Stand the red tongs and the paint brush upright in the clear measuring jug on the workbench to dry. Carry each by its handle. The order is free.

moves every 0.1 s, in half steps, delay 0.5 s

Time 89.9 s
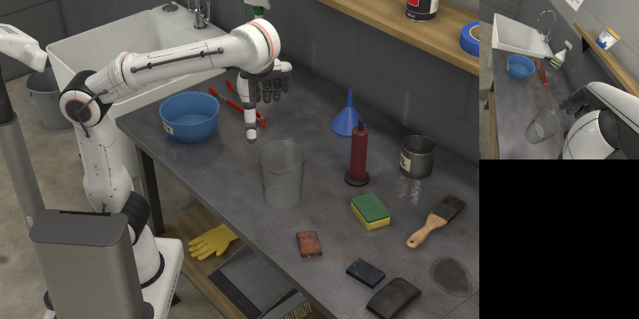C538 R500722578501600500514500599136t521485675i530648677m506649678r482650673l460647646e407699566

hold
Ri499500500m500498500
Ri497500500m500473498r500485502l500497502
Ri494500500m501437479r501441491l502469509
Ri493500499m502423446r502416458l509424494
Rm503445439r503430424l510414454
Rm502477457r502469435l506446436
Rm501495484r501494470l501486452
Rm500499491r501500497l500501478
Ri500501500m500500493r501500496l501501491
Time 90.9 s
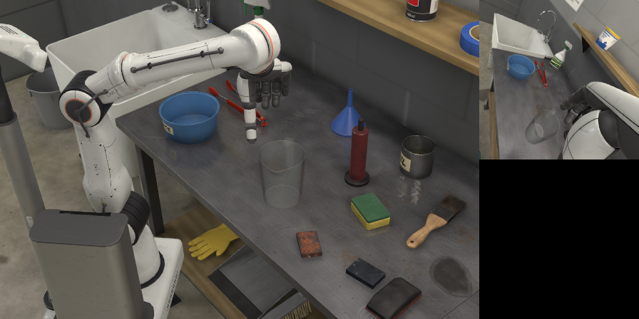C538 R500722578501600500514500599118t521485675i525648677m506600666r483607670l462626654e407699566

R501496502500504500500t500506501i500496500m500500495
R503492501500510500500t500511501i500490500
R508492499500518500500t500513501i500488500
R516496499500524500500t500513500i500489499
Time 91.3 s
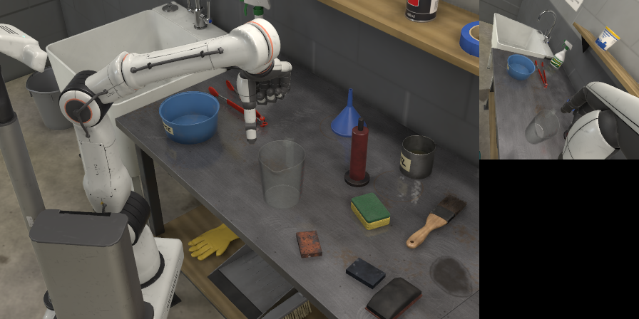C538 R500722578501600500515500599097t521484675i522643678m509562612r485556598l469555591e407699566

R527506499500530500500t499512500i499488500
R537516498499534498500t499512500i499488500
R543524496499536498500t500513500i500487500
R547530497499536498500t500512500i500488494
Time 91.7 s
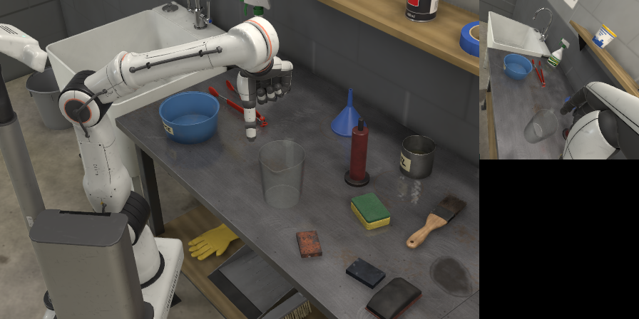C538 R501721578500600500522500598081t522495677i522633678m509562606r486557594l470555585e407699566

R551536495499536498500t501510499i501488486
R553542495499536496500t501509494i502488480
R554544497499536496500t500510487i500496491
R554546497499536496500t501509484i501497493
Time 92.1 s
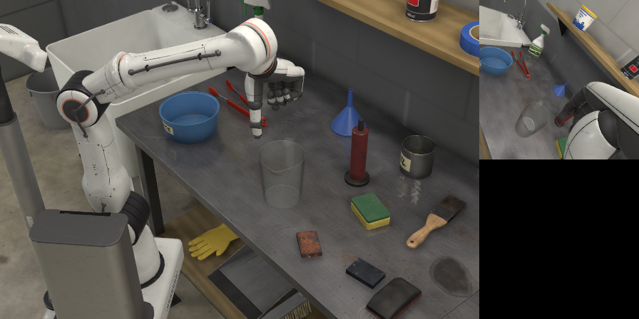C538 R508723577499600500542501591061t521508677i521620678m509562606r486557594l470555585e406699566

R556548496499536496500t499503492
R558552495499536496500t501504490
R559552495499536496500t500503498i500499500m500500499r500500499
R559554495499536496500t501510497i501493499m500500496r500500496l500501497
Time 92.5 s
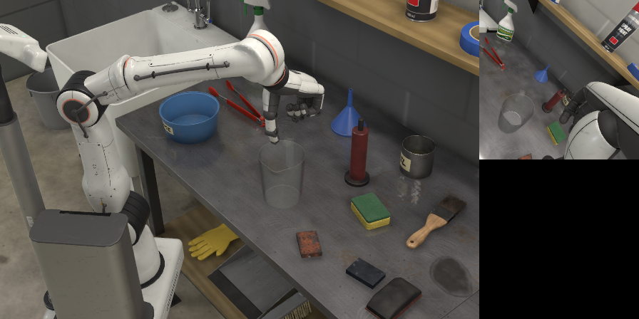C538 R521733576498600500568501573036t522525671i523602660m509562606r486557594l470555585e406699566

R561556494499536496500t500501499i500500499m501500500r499500500l500501500
R562558496499536496500t501505495i501495497m500500499r500501498l500500499
R561560494499536496500t500496497i499504500m500500502r500500502l500500502
R562562496499536496500t500497499r500500501
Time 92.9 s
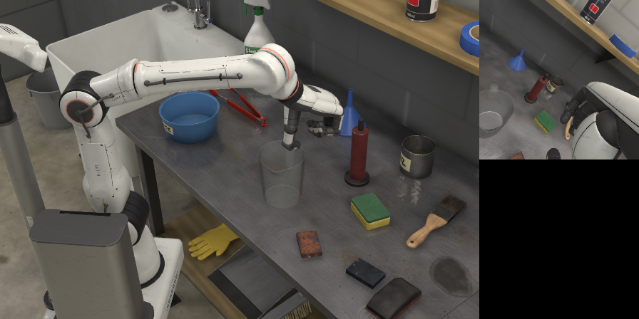C538 R532742575498600500583502555029t523531658i523601657m509562606r486557594l470555585e407699565

R562560496497536497500
R564564495497536497500
R564564495497536497500
R563562493497536497500
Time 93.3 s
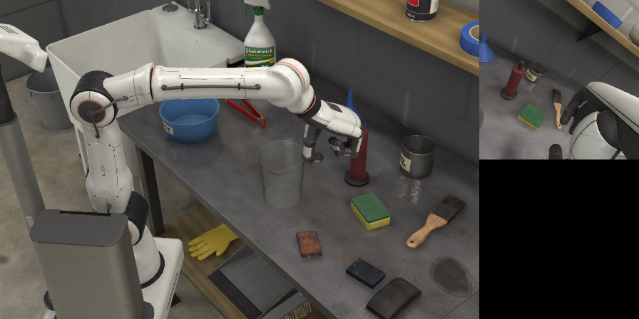C538 R546754574498600500595501530022t523536655i524597655m509562604r486557592l469556583e413699564

R564564495499536496500
R562566496499536496500
R564566495497536497500
R563568493497536497500
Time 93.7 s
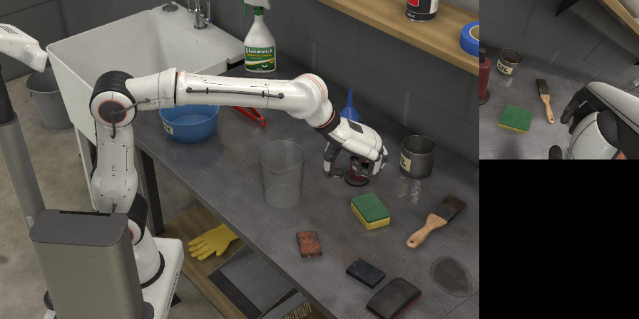C538 R562770572498600500600502500027t523532655i523601656m509562605r486557594l469556585e426700565

R563570493497536497500
R561570494497536497500
R559570495497536497500
R558572495497536499500
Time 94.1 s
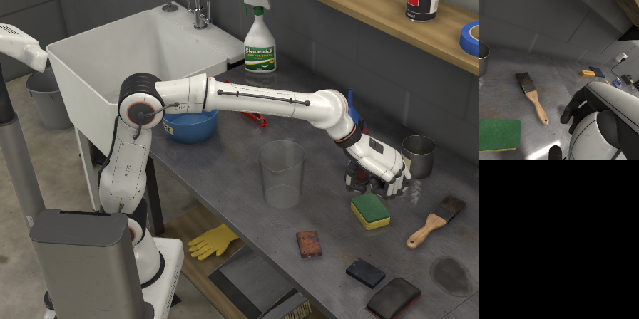C538 R574782571499600501597501476027t523532655i523601656m509562605r486557594l469556585e437702566

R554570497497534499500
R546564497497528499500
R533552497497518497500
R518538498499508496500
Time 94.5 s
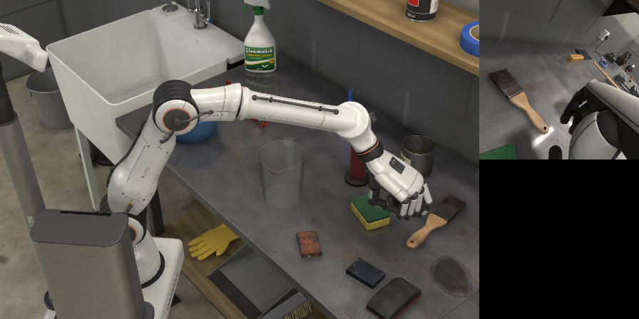C538 R588798569499600501587501451027t523532655i523601656m509562605r486557594l469556585e454709569

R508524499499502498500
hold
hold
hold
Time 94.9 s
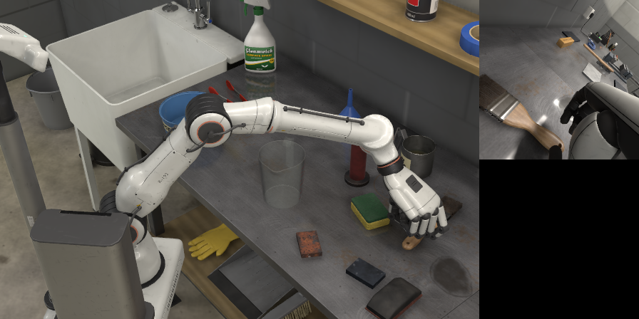C538 R600814569499600500573501431027t523532655i523601656m509562605r486557594l469556585e473723573

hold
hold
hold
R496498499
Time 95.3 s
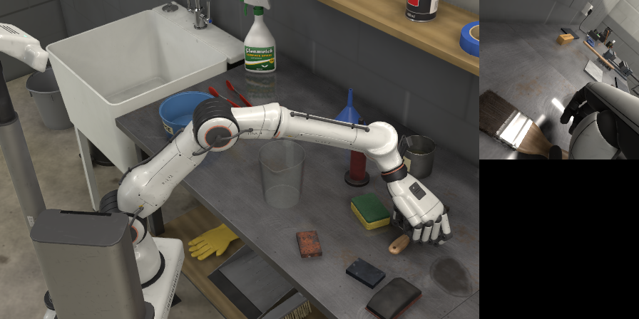C538 R602817568500600500572500431027t523532655i523601656m509562605r486557594l469556585e475725573

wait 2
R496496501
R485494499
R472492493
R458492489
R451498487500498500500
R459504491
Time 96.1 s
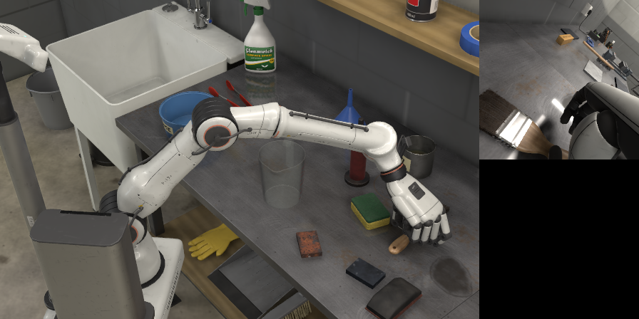C538 R601817568500600500572500431027t523532655i523601656m509562605r486557594l469556585e475725573

R470508493
hold
hold
hold
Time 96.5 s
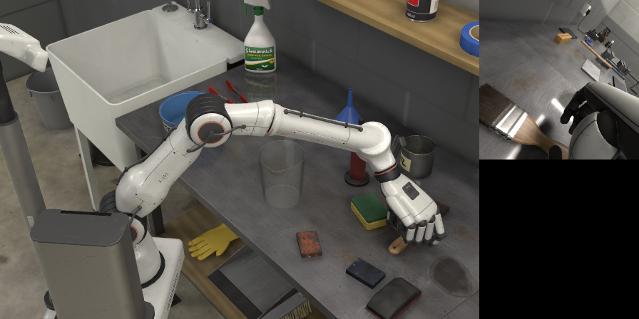C538 R596816567500600500572500431027t523532655i523601656m509562605r486557594l469556585e470721573

hold
hold
R496502499
R495506497
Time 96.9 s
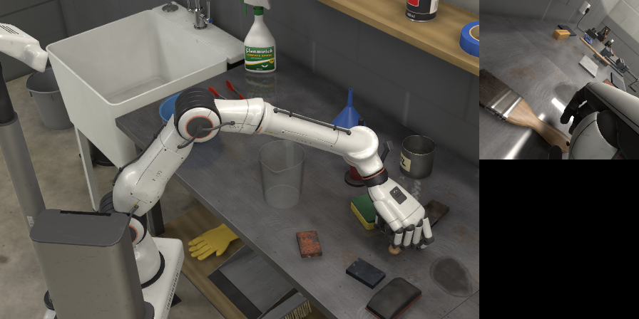C538 R590817566500600500573500431027t523532655i523601656m509562605r486557594l469556585e466717572

R494508496
R494508496
R494508496
R497510499
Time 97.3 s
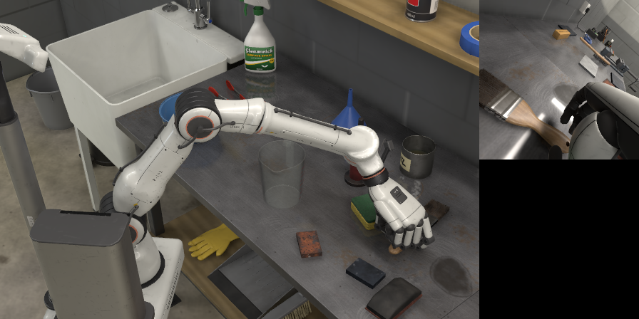C538 R590818565500600500573500431027t523532655i523601656m509562605r486557594l469556585e466717572

R498510501
R498508501
R498504501
R498504501
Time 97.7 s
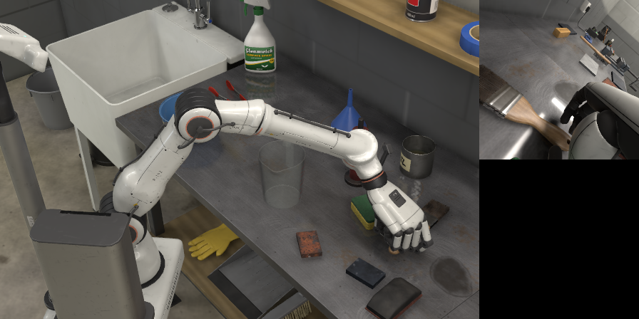C538 R589819565500600500573500431027t523532655i523601656m509562605r486557594l469556585e466717571

R496508501
R498498501i500501501
hold
hold
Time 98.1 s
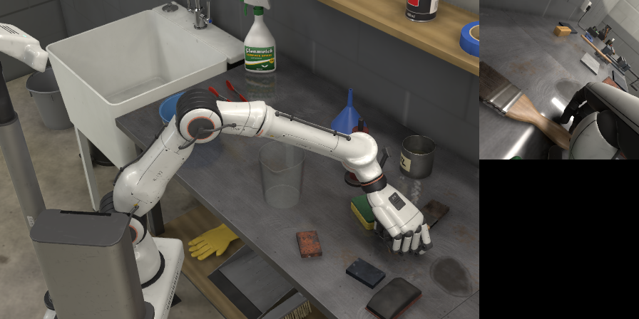C538 R589821565500600500573500431027t523532655i523600656m509562605r486557594l469556585e466717571

hold
hold
hold
R496498501
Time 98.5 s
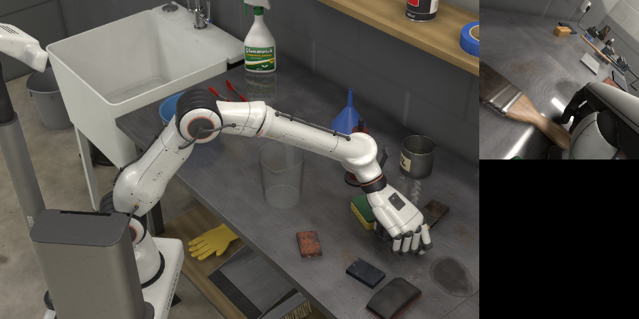C538 R589821565500600500573500431028t523532655i523601656m509562605r486557594l469556585e467717571

Rt501505500i500498500
Rt501507500i500495500
hold
Rt501504500i501495500
Rt500502500i500495500
Ri500495500
Rt500502500i500495500
Rt500498500i500499500
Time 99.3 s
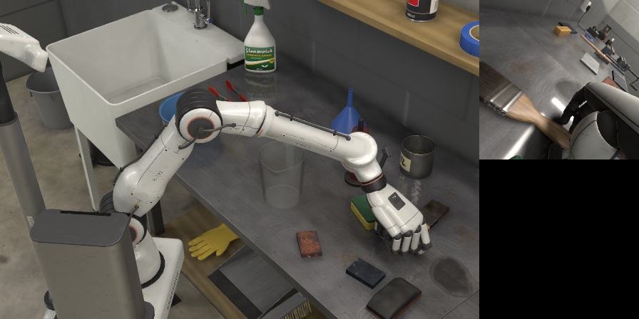C538 R589821565500600500573500431021t524537655i524598656m509562605r486557594l469556585e466717571

Rt500505497i501493497m500500498r500500498l501500498
Rt501514494i502487493m500500495r500500496l501501496
Rt502520492i504482491r500500496
Ri503483492m500500495r500500496l501501496
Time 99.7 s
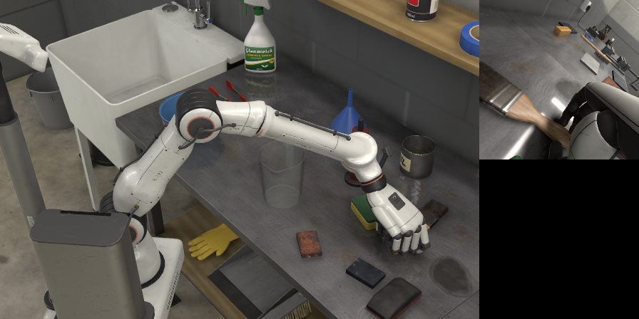C538 R589821565500600500573500431016t524540655i524592657m509562605r486557594l469556585e466717571

Rt502519493i503481492m500500496r500500496l501501497
Rm500500496r500501496l501501497
R497496499m500500496r500501496l500501497
R497492499m500500496r500501496l500501497
R498486501m500500496r500501496l500501497
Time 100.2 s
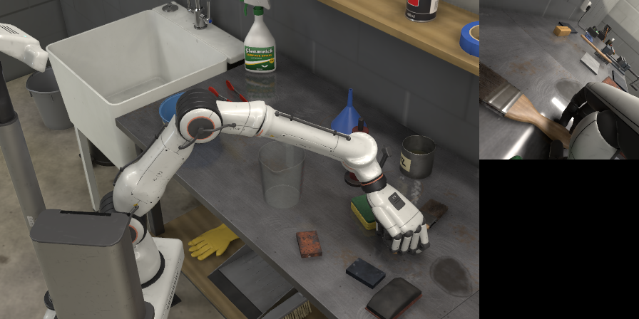C538 R589821565500600500573500431013t524542653i525590655m509562601r486557590l470557581e466717571

R498474501m500501496r500501496l500501497
R498464501
R498452501m500502498r499502498l500500498
R498448501
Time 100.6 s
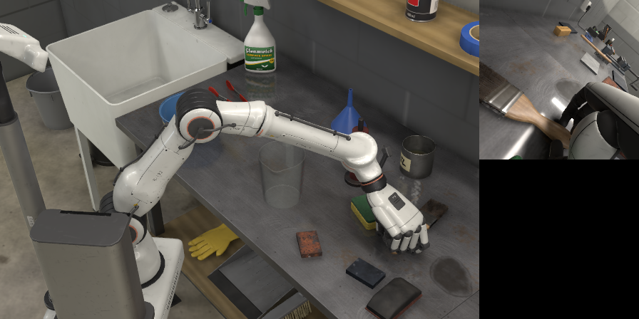C538 R589821565500600500573500431013t524542654i525590656m509562596r486558585l470558577e466717571

R500452500
R500460500
R498478501
hold
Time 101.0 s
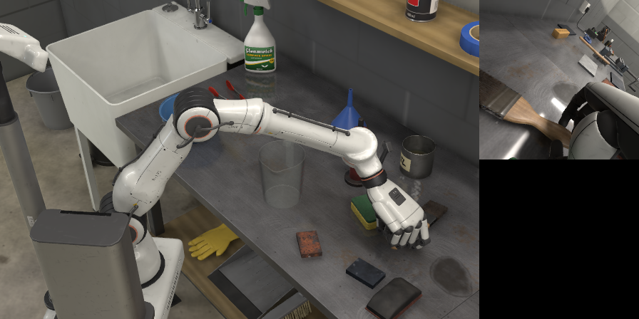C538 R589815564500600500573500431013t524542654i525590656m509563590r486559581l469559573e464715571

hold
hold
R496480501499498503500
R493458504494496506500
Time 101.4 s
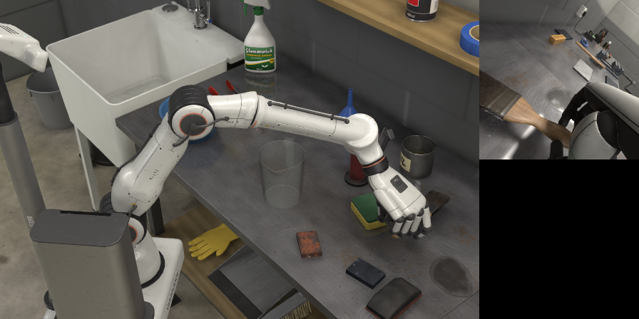C538 R589807564500600500573500431014t524542654i525590656m509564590r486560580l469559572e462714571

R488434508490494508500
R480422515487492511500
R471412520484490514500
R463406523480490517500
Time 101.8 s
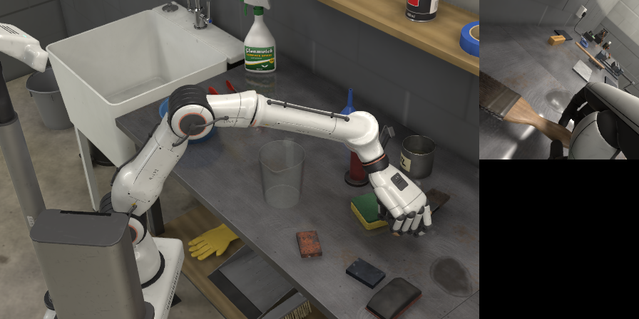C538 R589806565500600500573500431014t524542654i525590656m509564590r486560580l469559572e462714571

R456406526480488517500
R451408529480488517500
R447410531479488518500
R443414532477488518500
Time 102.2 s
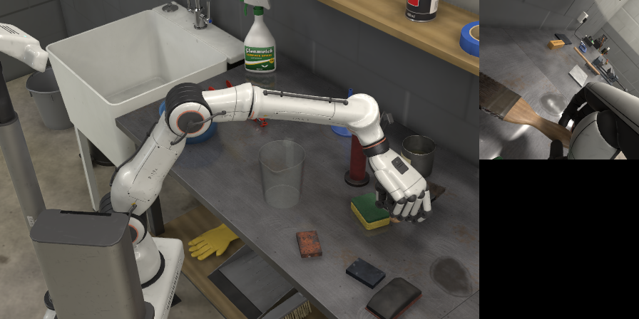C538 R586791566493599491576499435014t524542654i525590656m509564590r486560580l469559572e460713573

R441418533477488518500t503520492m500500499r500501499
R438420534476488517500
R433424538474488517500
R429428539472488518500
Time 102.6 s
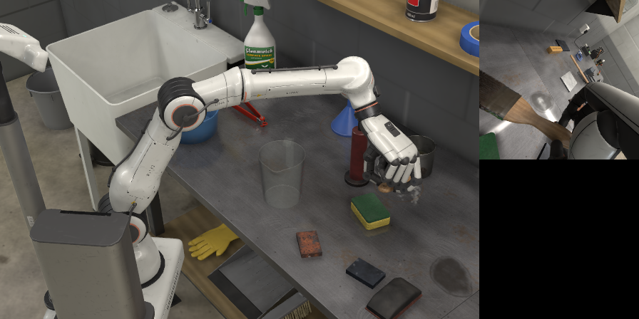C538 R577774570484596477581499441014t524542654i525590656m509564590r486560580l469559572e456711575

R429432539472488518500
R425436540470488519500
R421444540470488517500
R419448540468486517500
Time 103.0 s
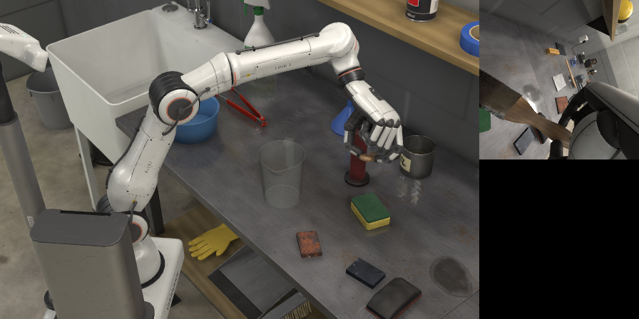C538 R562753577476587456587499450014t524542655i525590656m509564589r486561579l469559572e450709580

R419454540469486515500
R419464540469488515500
R420474538467488513500
R424484536467488513500
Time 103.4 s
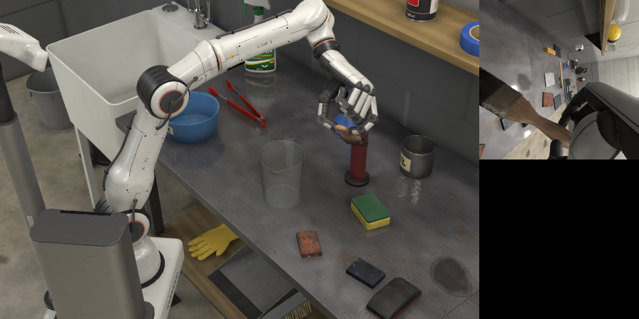C538 R546738585472572437591499459014t525542655i525590656m509564589r486561579l469559572e443706583

R429494535470490510500
R441502526473492509500
R458512519484496508500
R474516511491498505500
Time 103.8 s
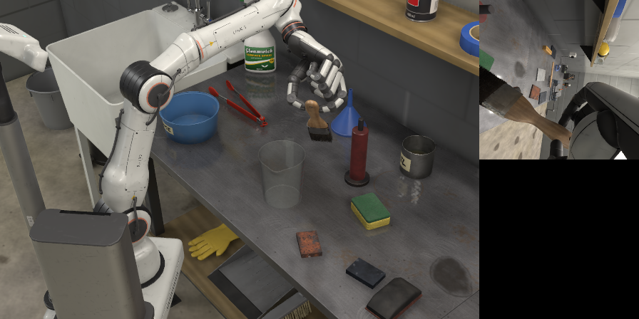C538 R531729592475556421595499469014t525542655i525590656m509564589r486561579l469559572e436704584

R489510504
R494504500
hold
hold
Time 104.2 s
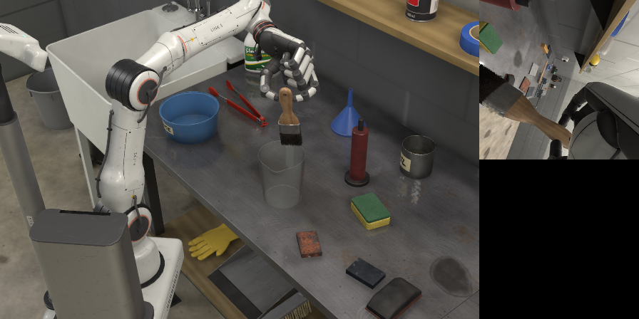C538 R515726599480533408598499479014t525542655i525590656m509564589r486561579l469559572e428702584

hold
hold
R499500498
hold
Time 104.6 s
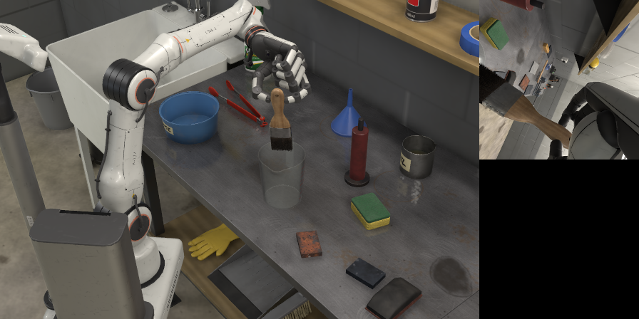C538 R513728600480531407598500479014t525542655i525590656m509564589r486561579l469559572e428702584

hold
R499498498
hold
hold
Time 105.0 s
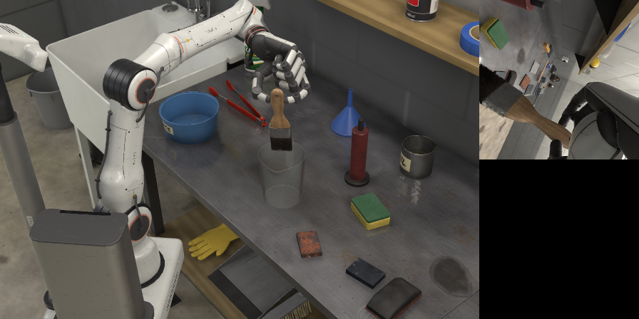C538 R513728600480531407598500479014t525542655i525590656m509564589r486561579l469559572e428702584

R499510496
R497524497
R497540497
R497550499
R499562498
R497570497
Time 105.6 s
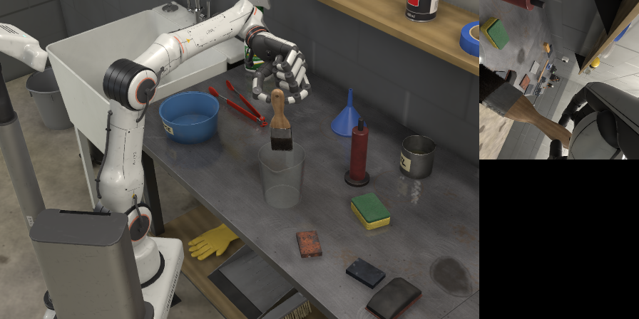C538 R513728600480531407598500479014t525542655i525590656m509564589r486561579l469559572e428702584

R497576497
R497578499
R497576499
R497570499
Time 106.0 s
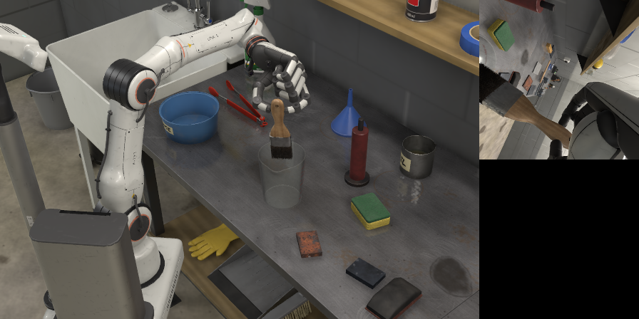C538 R513737599480531407598500479014t525542655i525590656m509564589r486561579l469559572e428702584

R497558499
R499548498502500499500
R499534498
R499524498
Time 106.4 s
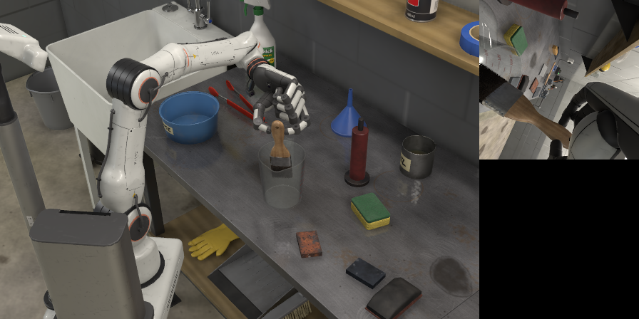C538 R513753599480530407598500479014t525542655i525590656m509564589r486561579l469559572e430703586

R497510499
hold
hold
Rt502520491i503482493
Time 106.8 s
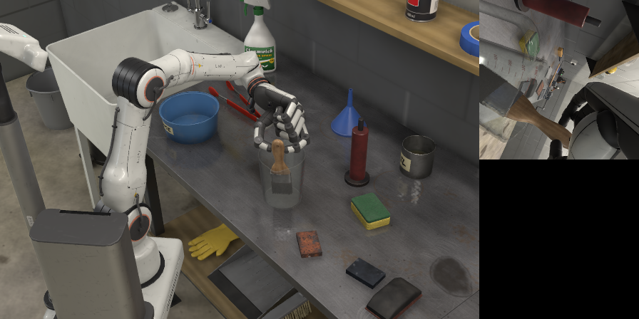C538 R513768599479530407598500478014t525542655i525590656m509564589r486561579l469559572e433705590

R499502498
R499506498
R499506498
R498506501
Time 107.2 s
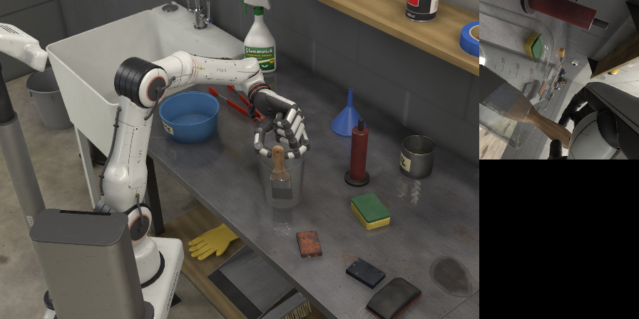C538 R513770599480531407598500479014t525542655i525590656m509564589r486561579l469559572e433705590

R497508499
R499498498
hold
hold
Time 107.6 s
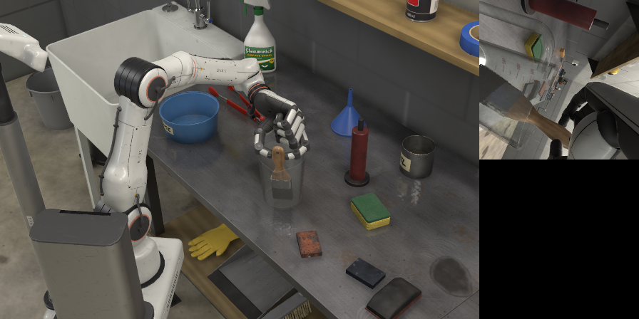C538 R513771599480531407598500479013t525542654i525590657m509564589r486561579l469559572e433705590

hold
hold
Ri504481491
Rt502515494i503486493
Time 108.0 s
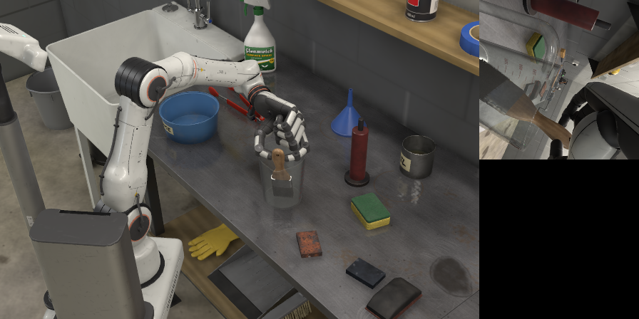C538 R513772599480531407598500479013t524542654i525590657m509564589r486561579l469559572e433705590

Rt501505498i501495498
Rt500499500i499500500
R498500501i499501500
Rt500499500i500502500
R497498499t500498500i500502500
Rt499494500i499506500m500499503r500499502l500499502
Rt499491501i499509499m500499508r500496504
Rt499494500i499506499m500499508r500497509l501497507
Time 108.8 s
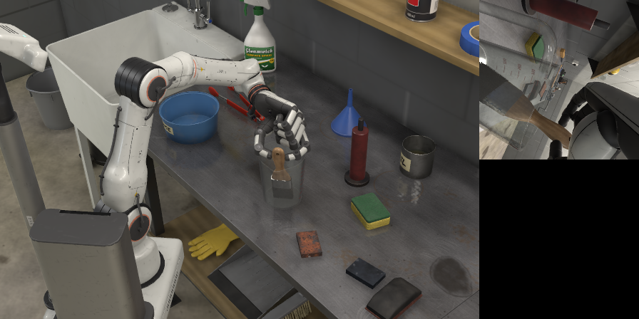C538 R513772599480531407598500479016t525540654i524591657m509564589r486561579l469559572e433705590

Rt500498500m500500509r500499506l501499505
Rm500500508r500500504l502497505
Rm500499507r500500503l501498504
Rl501498504
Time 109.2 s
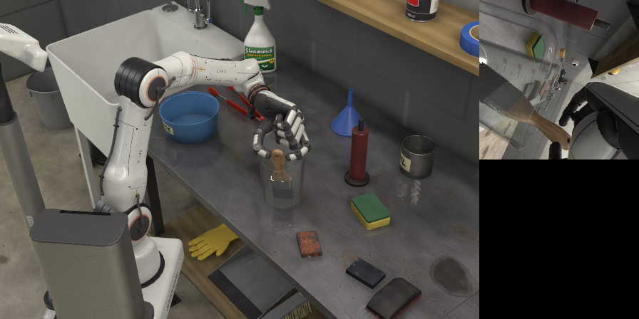C538 R513772599480531407598500479022t524536655i524596657m509563590r486560581l469558573e433705590

Rm500500502r500500503
Rm500500501r500500503l500501502
R501498502t499500500r500500503
R503490516l500501501
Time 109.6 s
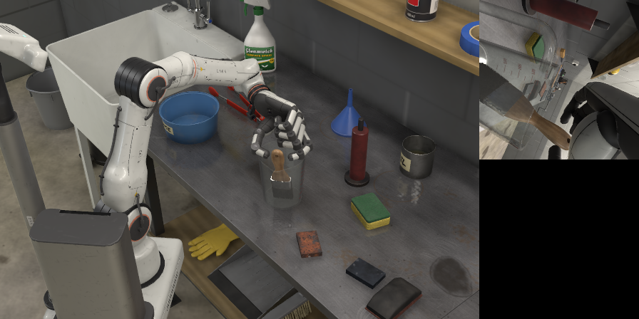C538 R513772599480531407598500479028t524532655i523601656m509562602r486557588l470555580e433705590

R503482535
R501484559502498499500
R499492577506496498500
R493498580518490496500
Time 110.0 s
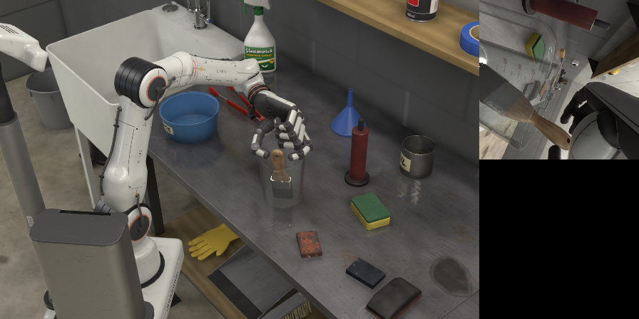C538 R513772599480531407598500479027t524533655i523601656m509562605r486557592l470555583e433705590

R489504573528484495500
R485506568532480495500
R482512572535480497500
R483516575535480499500
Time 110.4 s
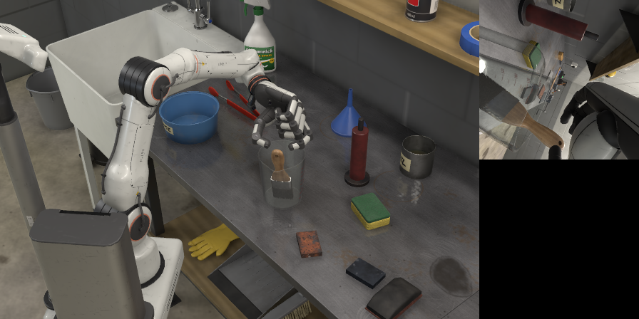C538 R513769611481533407598500480027t523533655i523601656m509562605r486557593l470555584e435708596

R482518578535480499500
R481520580536482500500
R482524584536480500500
R483526586535480503500
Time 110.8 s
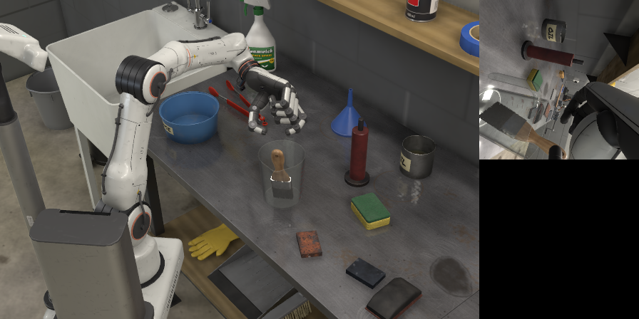C538 R512771626493550413600500492027t523533655i523601656m509562605r486557593l470555584e432707596

R480530589535482505500
R482532591535482505500
R481534593534482506500
R481536593532482506500
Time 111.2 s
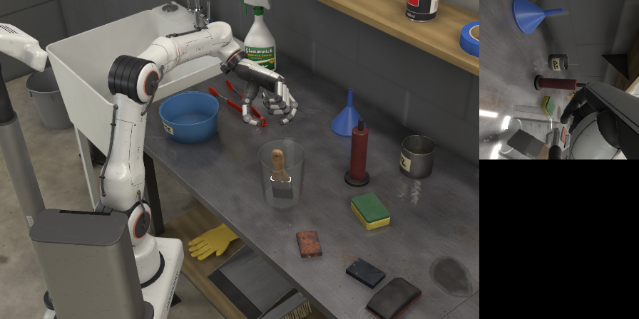C538 R508777646505569428600500506027t523533655i523601656m509562605r486557593l470555584e428706595

R482536591532482508500
R482538591532482508500
R482540591530484509500
R480544591529484509500
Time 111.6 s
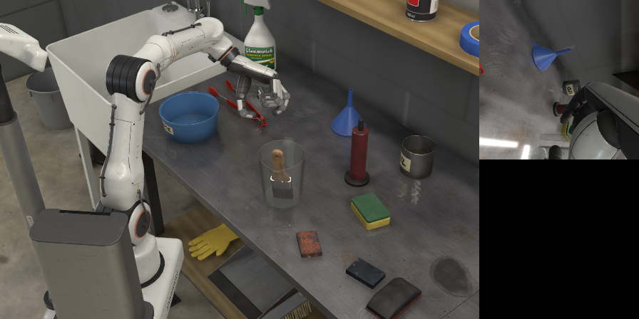C538 R505784667511584447598500521027t523533655i523601656m509562605r486557593l470555584e426706596

R483544592529484509500
R483546588529486511500
R485548585527486512500
R488546576525486511500
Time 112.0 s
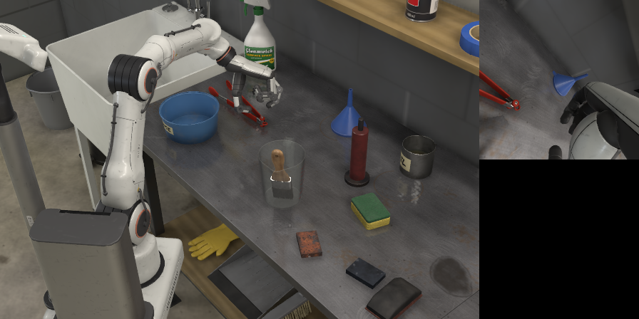C538 R501793688511593466594500533027t523533655i523601656m509562605r486557593l470555584e427707600

R490546563525486511500
R493538542520490508500
R497528522513496506500
R499516509508498504500
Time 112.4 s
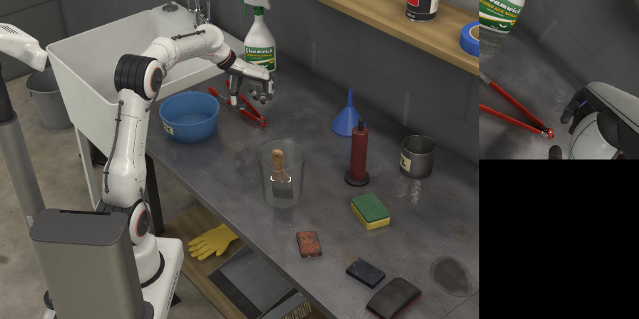C538 R497804710507599484590501544027t523533655i523601656m509562605r486557593l470555584e429711606

hold
hold
hold
hold
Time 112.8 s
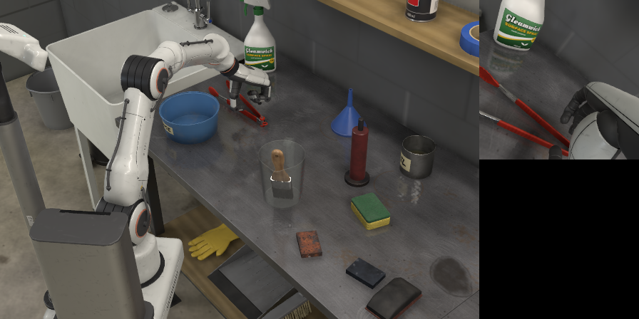C538 R494814724500600498586501552027t523533655i523601656m509562605r486557593l470555584e432715612

R497506499
R495512497t500502500i500498500
R495518497t501504499
R497520497t500502500
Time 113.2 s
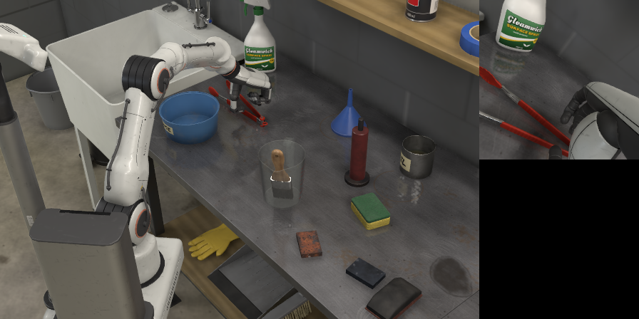C538 R494815724500600499585501552027t523533655i523601656m509562605r486557593l470555584e432715612

R499518498t500501500
R499512498
R499506498
hold
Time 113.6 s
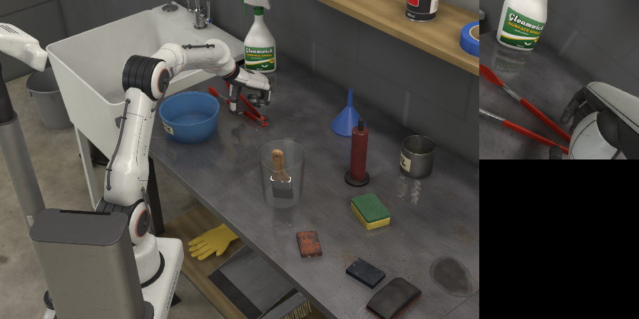C538 R494817724500600500585501552026t523533655i523600656m509562605r486557593l470555584e432715612

hold
Rt501503500i500497500
Rt501505500i501495500
hold
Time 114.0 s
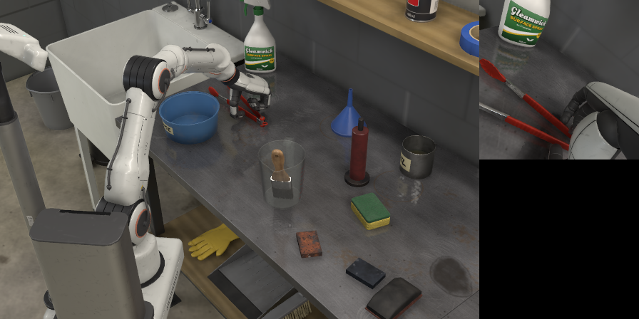C538 R493820724500600500585501552024t523535655i524599656m509562605r486557593l470555584e432716613

Ri501495500
Rt500502500i500495500
Rt500500499i500497499
Rt501508496i502491495m500500496r500500497l501501498
Rt502516493i503484492m500499495r500500496l501501496
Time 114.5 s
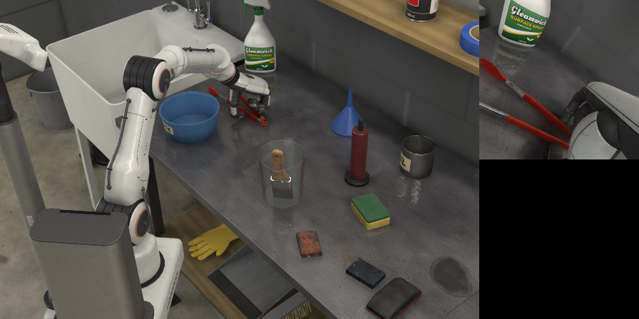C538 R493821724500600500585501552020t524538655i524596656m509562605r486557593l470555584e432716613

Rt502518493i503483492r500500496
Rt502517494i502485494m500500495r500500496l501501496
Rt502513497i502489497m500500495r500500496l501501497
Rt501510498i501490498r500501496l501501497
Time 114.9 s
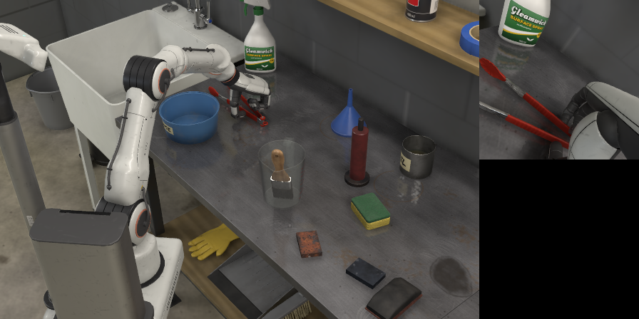C538 R493821724500600500585500552017t524539655i524592657m509562605r486557593l470555584e432716613

R499496498t500507499i501492498m500500496r500501496l500501497
R499492498t500502500i501495499m500500496r500501496l500500497
R499484498m500500496r499501496l500501497
R499478498t500506499i501492498m500501496r499501496l500501497
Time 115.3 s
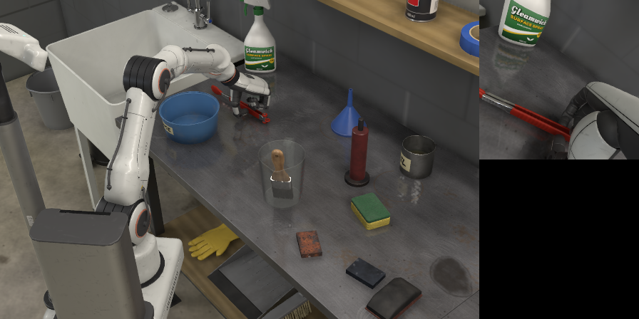C538 R493821724500600500585501552000t525551650i526582652m509561598r486557588l470557579e432716613

R499472498r499501497
R499464498t501509497i502491496m500502498r500502498l500501498
R499458498t501510496i502489495m500502499
R499456498t501512494i502487493r500502499
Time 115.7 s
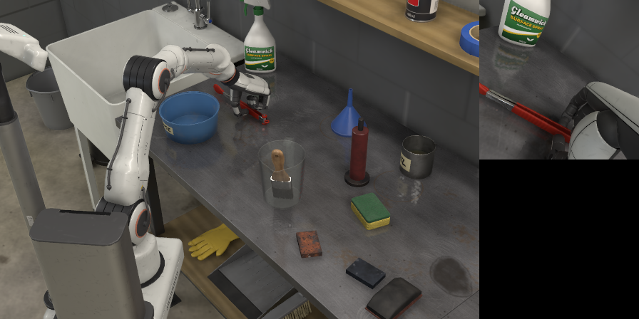C538 R493820724500600500585501552000t525551652i526582655m509561593r486558584l470558576e432716613

R499460498t502514493i503486492
R500468500t502516492i503484491
R499476498t502518492i503483490
R499486498
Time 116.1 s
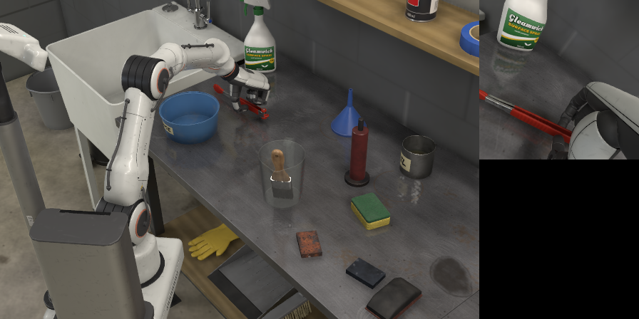C538 R493813724500600500585500552000t525551654i526582656m509563589r486560580l469559572e431714611

R499494498t502518492i504481490
Rt503518491
hold
R499494498
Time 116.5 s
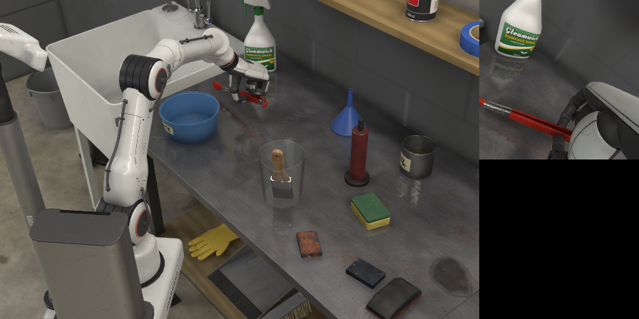C538 R493806724500600500585500552000t525552653i526581656m509564589r486561579l469560572e431713609

R501480496497502497500
R501460491489502493500
R503440478481504487500
R505426465474504486500
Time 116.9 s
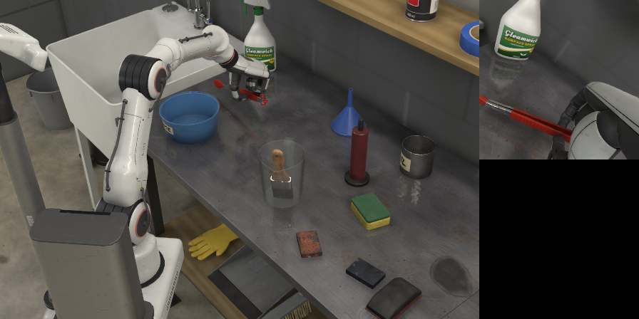C538 R493805724500600499585500552000t525552654i526581656m509564589r486561579l469560572e431713609

R507416451469504483500
R511414439467506484500
R514416434467506484500
R515420432467506484500
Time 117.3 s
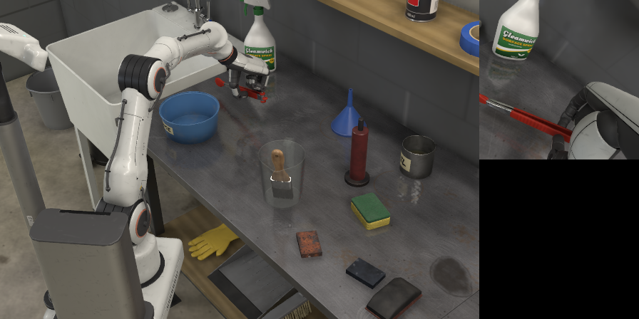C538 R494799722503600494586500551000t525552654i526581656m509564589r486561579l469560572e430713610

R515422427465506484500
R517424425465506484500
R517430425465504484500
R516432423465504484500
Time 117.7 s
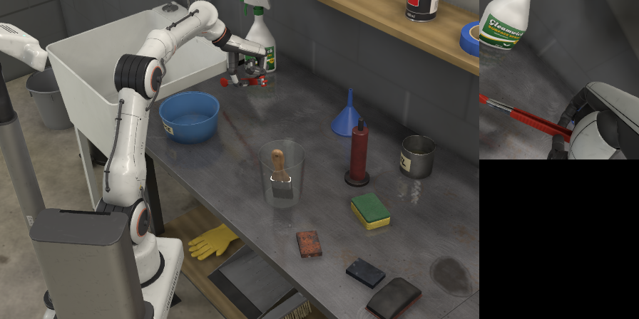C538 R496784712514596476588500548000t525552654i526581656m509564589r486561579l469560572e428712609

R516434423466506486500
R517434420466506486500
R520436417466506486500
R520438415463506485500
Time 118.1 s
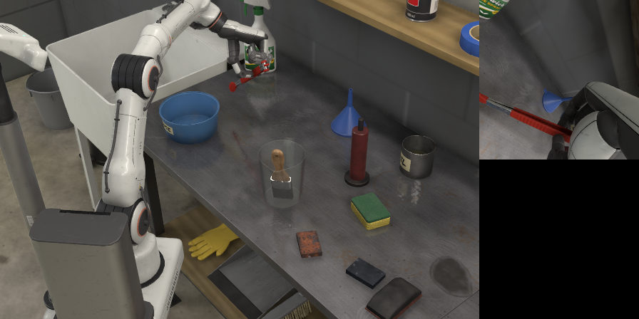C538 R500767696523586454590500544000t525552654i526581656m509564589r486561579l469560572e426711607

R520442415464508487500
R521442413464508487500
R523444412464506487500
R520448411462506488500
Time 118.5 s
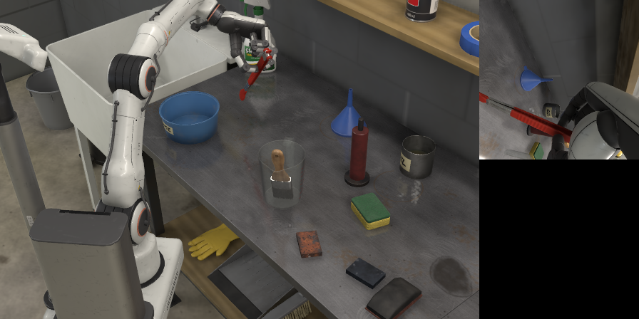C538 R505750676531567432591500541000t525552654i526581656m509564589r486561579l469560572e425708603

R522454408462508488500
R522460410462506488500
R519472420464506487500
R515486434469506489500
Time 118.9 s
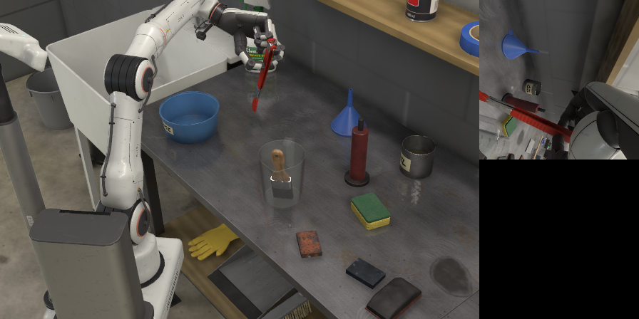C538 R509738659533548419593500537000t525552654i526581656m509564589r486561579l469560572e424706598

R512504454479504494500
R507516470
R503514484
R500504494498500501500
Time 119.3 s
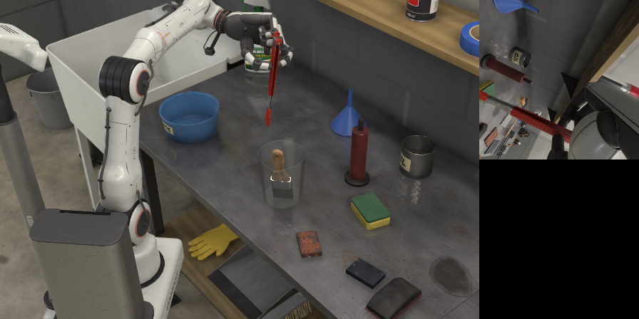C538 R515726637532518407594500533000t525552654i526581656m509564589r486561579l469560572e423703588

hold
hold
R497510499499500498500
R495522497497500499500
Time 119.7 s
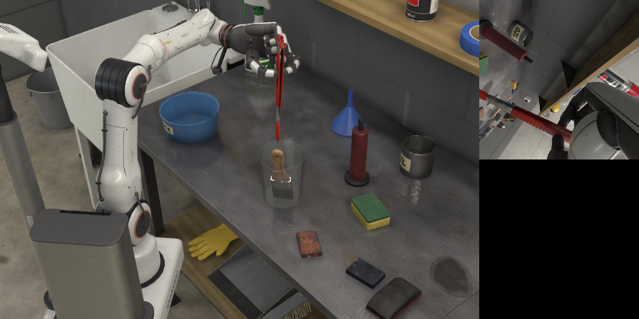C538 R517726628531506405595500531000t525552653i526581656m509564589r486561579l469560572e423702586

R495536497493500498500
R495548497493500498500
R496560499495500497500t502518492i504481488
R496568499496502499500
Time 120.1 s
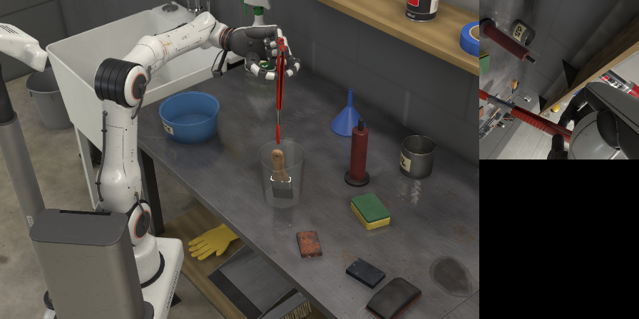C538 R517727628531505405595500531000t525552653i526581656m509564589r486561579l469560572e423702586

R497574497
R499576496500500500500
R499570498
R499566498
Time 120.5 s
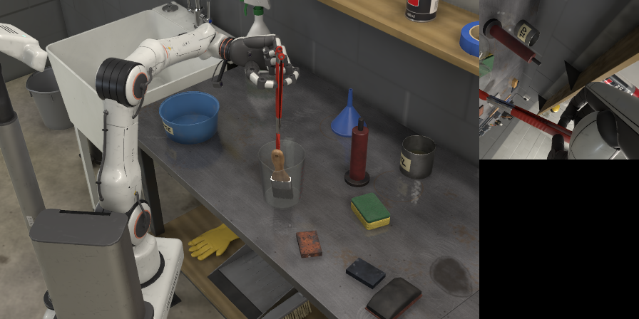C538 R516734628531501405595500531000t525552653i526581656m509564589r486561579l469560572e423702587

R497554499
R497542497
R499532496
R499522498
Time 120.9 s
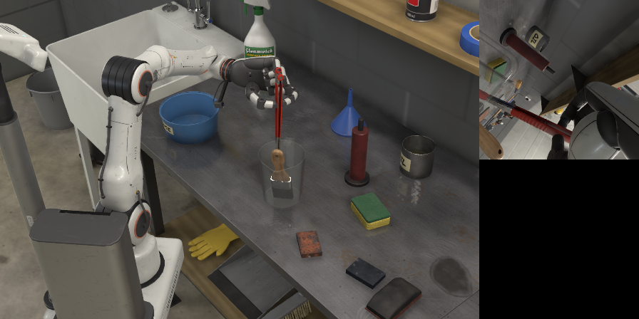C538 R516753628530499405595500530000t525552654i526581656m509564589r486561579l469560572e426705594

R499508498
R499500498
hold
hold
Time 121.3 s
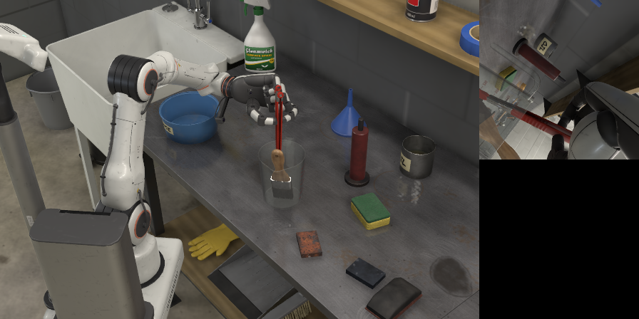C538 R515763628530499405595500530000t525552654i526581656m509564589r486561579l469560572e428706597

R499500498
R499504498
R499506498
R499506498
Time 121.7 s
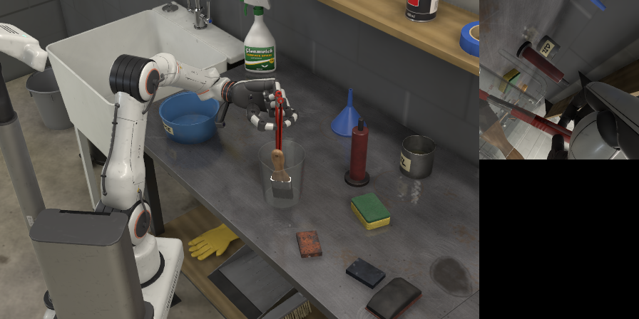C538 R516766628530499405595500530000t525552654i526581656m509564589r486561579l469560572e428707599

R499506498
R499508498
R499498498
hold
hold
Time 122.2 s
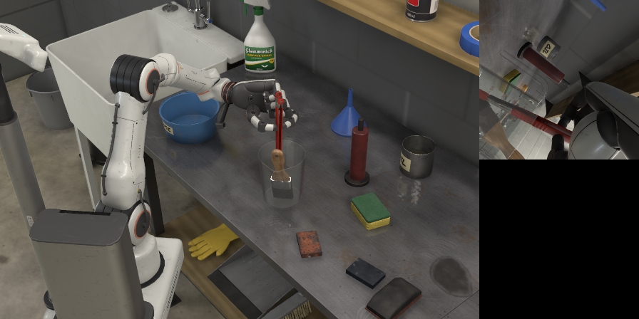C538 R516767628530499405595500530000t525552654i526581656m509564589r486561579l469560572e428707599

hold
hold
hold
Rt502512495i503486492
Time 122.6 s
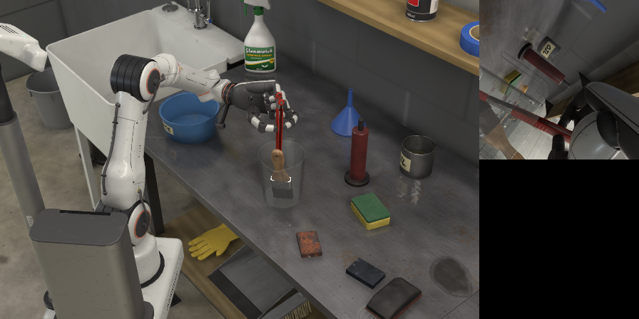C538 R516768628530499405595500530000t525552654i526581656m509564589r486561579l469560572e429707599

Rt501504499i501496498
Rt500499500i500501500
Rt500499500
Rt500498499i500501499
Rt501500499i500500499
Rt501496499i499504499m500499503r500499502l500499502
Rt500489502i498511499m500499508r500498506l500499504
Rt499486498i497518498m500499508r500498505l501497508
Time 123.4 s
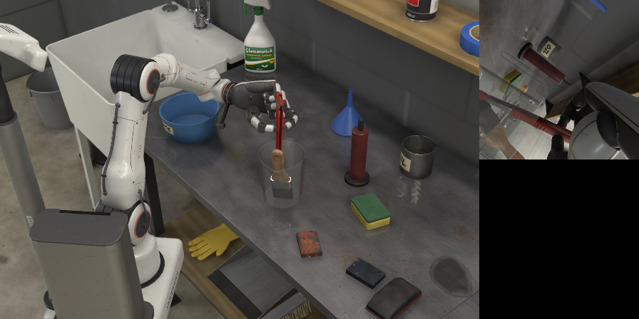C538 R516768628530499405595500530003t525549654i526583657m509564589r486561579l469560572e428707599

Rt499484500i498516499m500500509r500498509l501498505
Rt499493499i499507500m500500508r500499506
Rt500500501i500498501m500499507r500500505l500500502
Rt500504501r500500503l500500502
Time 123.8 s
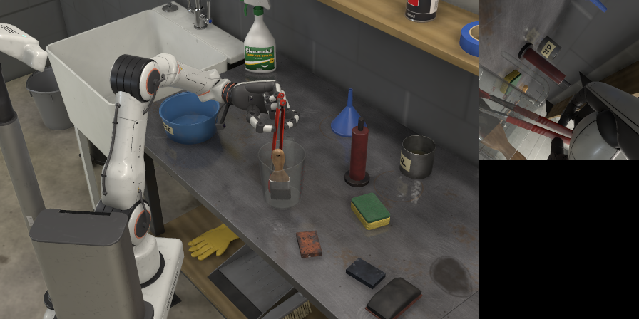C538 R516768628530499405595500530008t524545654i525587657m509564589r486560579l469559572e428707599

Rr500500503l500500502
Rt500502500i500499500r500500503l501500502
Rr500500502l501500502
Rl500500502
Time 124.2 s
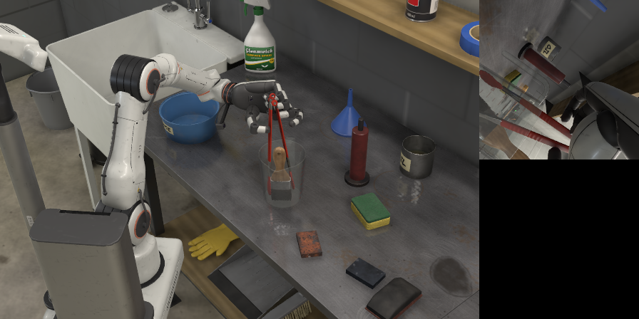C538 R516768628530499405595500530034t523528654i523605655m509562601r486557589l469557579e428707599

Rl500499502
R498498501
R494494513l501499501
R489488529
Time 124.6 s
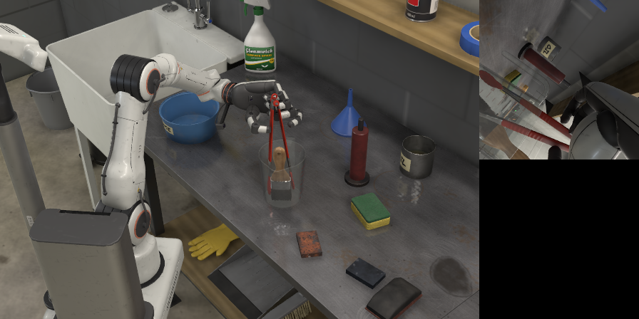C538 R516768628530499405595500530028t523532655i523601656m509561605r486558593l469556581e428707599

R484482546
R483472554
R479460564
R479452564
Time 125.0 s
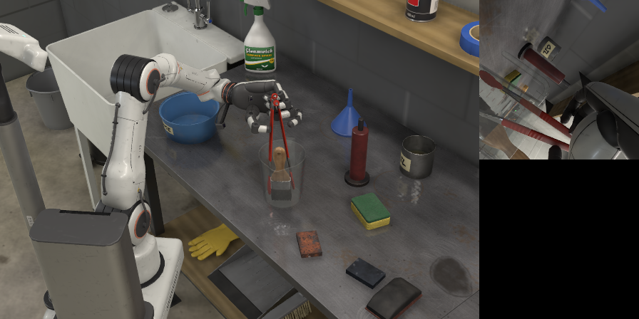C538 R515767629530499405595500530027t523532655i523601656m509561605r486558594l470555584e428708600

R482452553
R488454538
R491464524
R494474515
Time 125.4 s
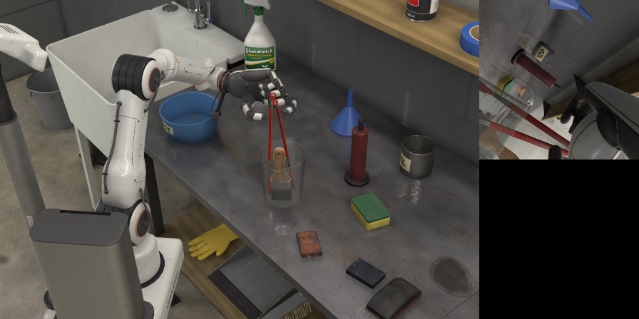C538 R511761641530499405595500530027t523533655i523601656m509561605r486557594l470555584e428710605

R497486505
hold
hold
hold
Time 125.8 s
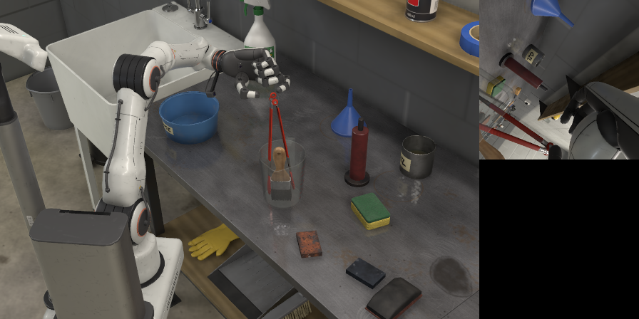C538 R508753651530500405595500530027t523533655i523601656m509561605r486557594l470555584e427712609

hold
hold
R501498496
hold
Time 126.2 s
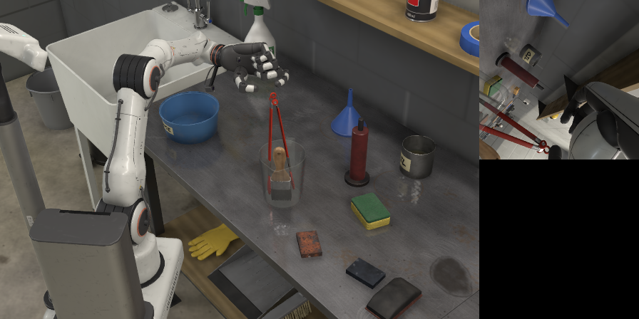C538 R508750652530499405595500530027t523533655i523601656m509561605r486557594l470555584e427712609

hold
hold
hold
hold
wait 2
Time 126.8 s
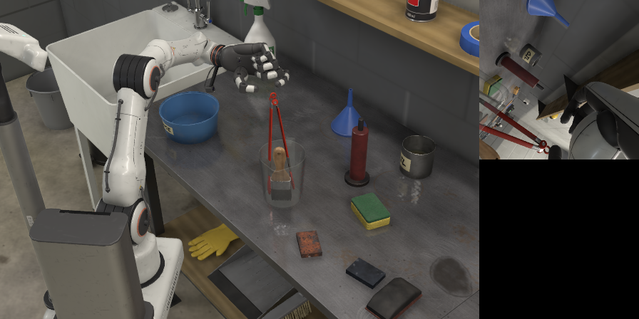C538 R508750652530499405595500530027t523533655i523601656m509561605r486557594l470555584e427712609

hold
hold
hold
hold
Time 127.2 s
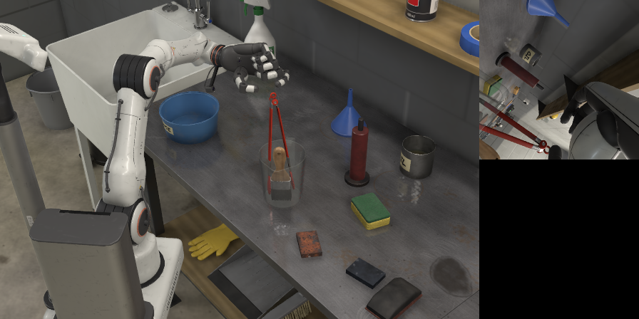C538 R508750652530499405595500530027t523533655i523601656m509561605r486557594l470555584e427712609

hold
hold
hold
hold
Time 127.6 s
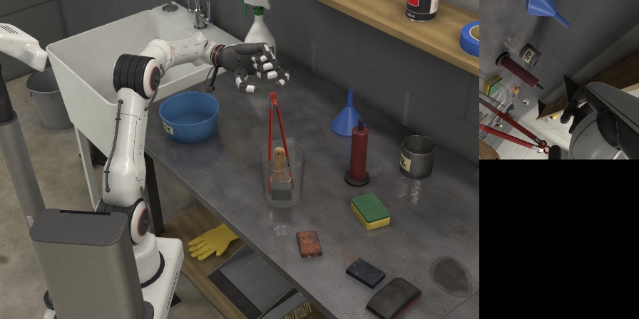C538 R508750652530499405595500530027t523533655i523601656m509561605r486557594l470555584e427712609

done
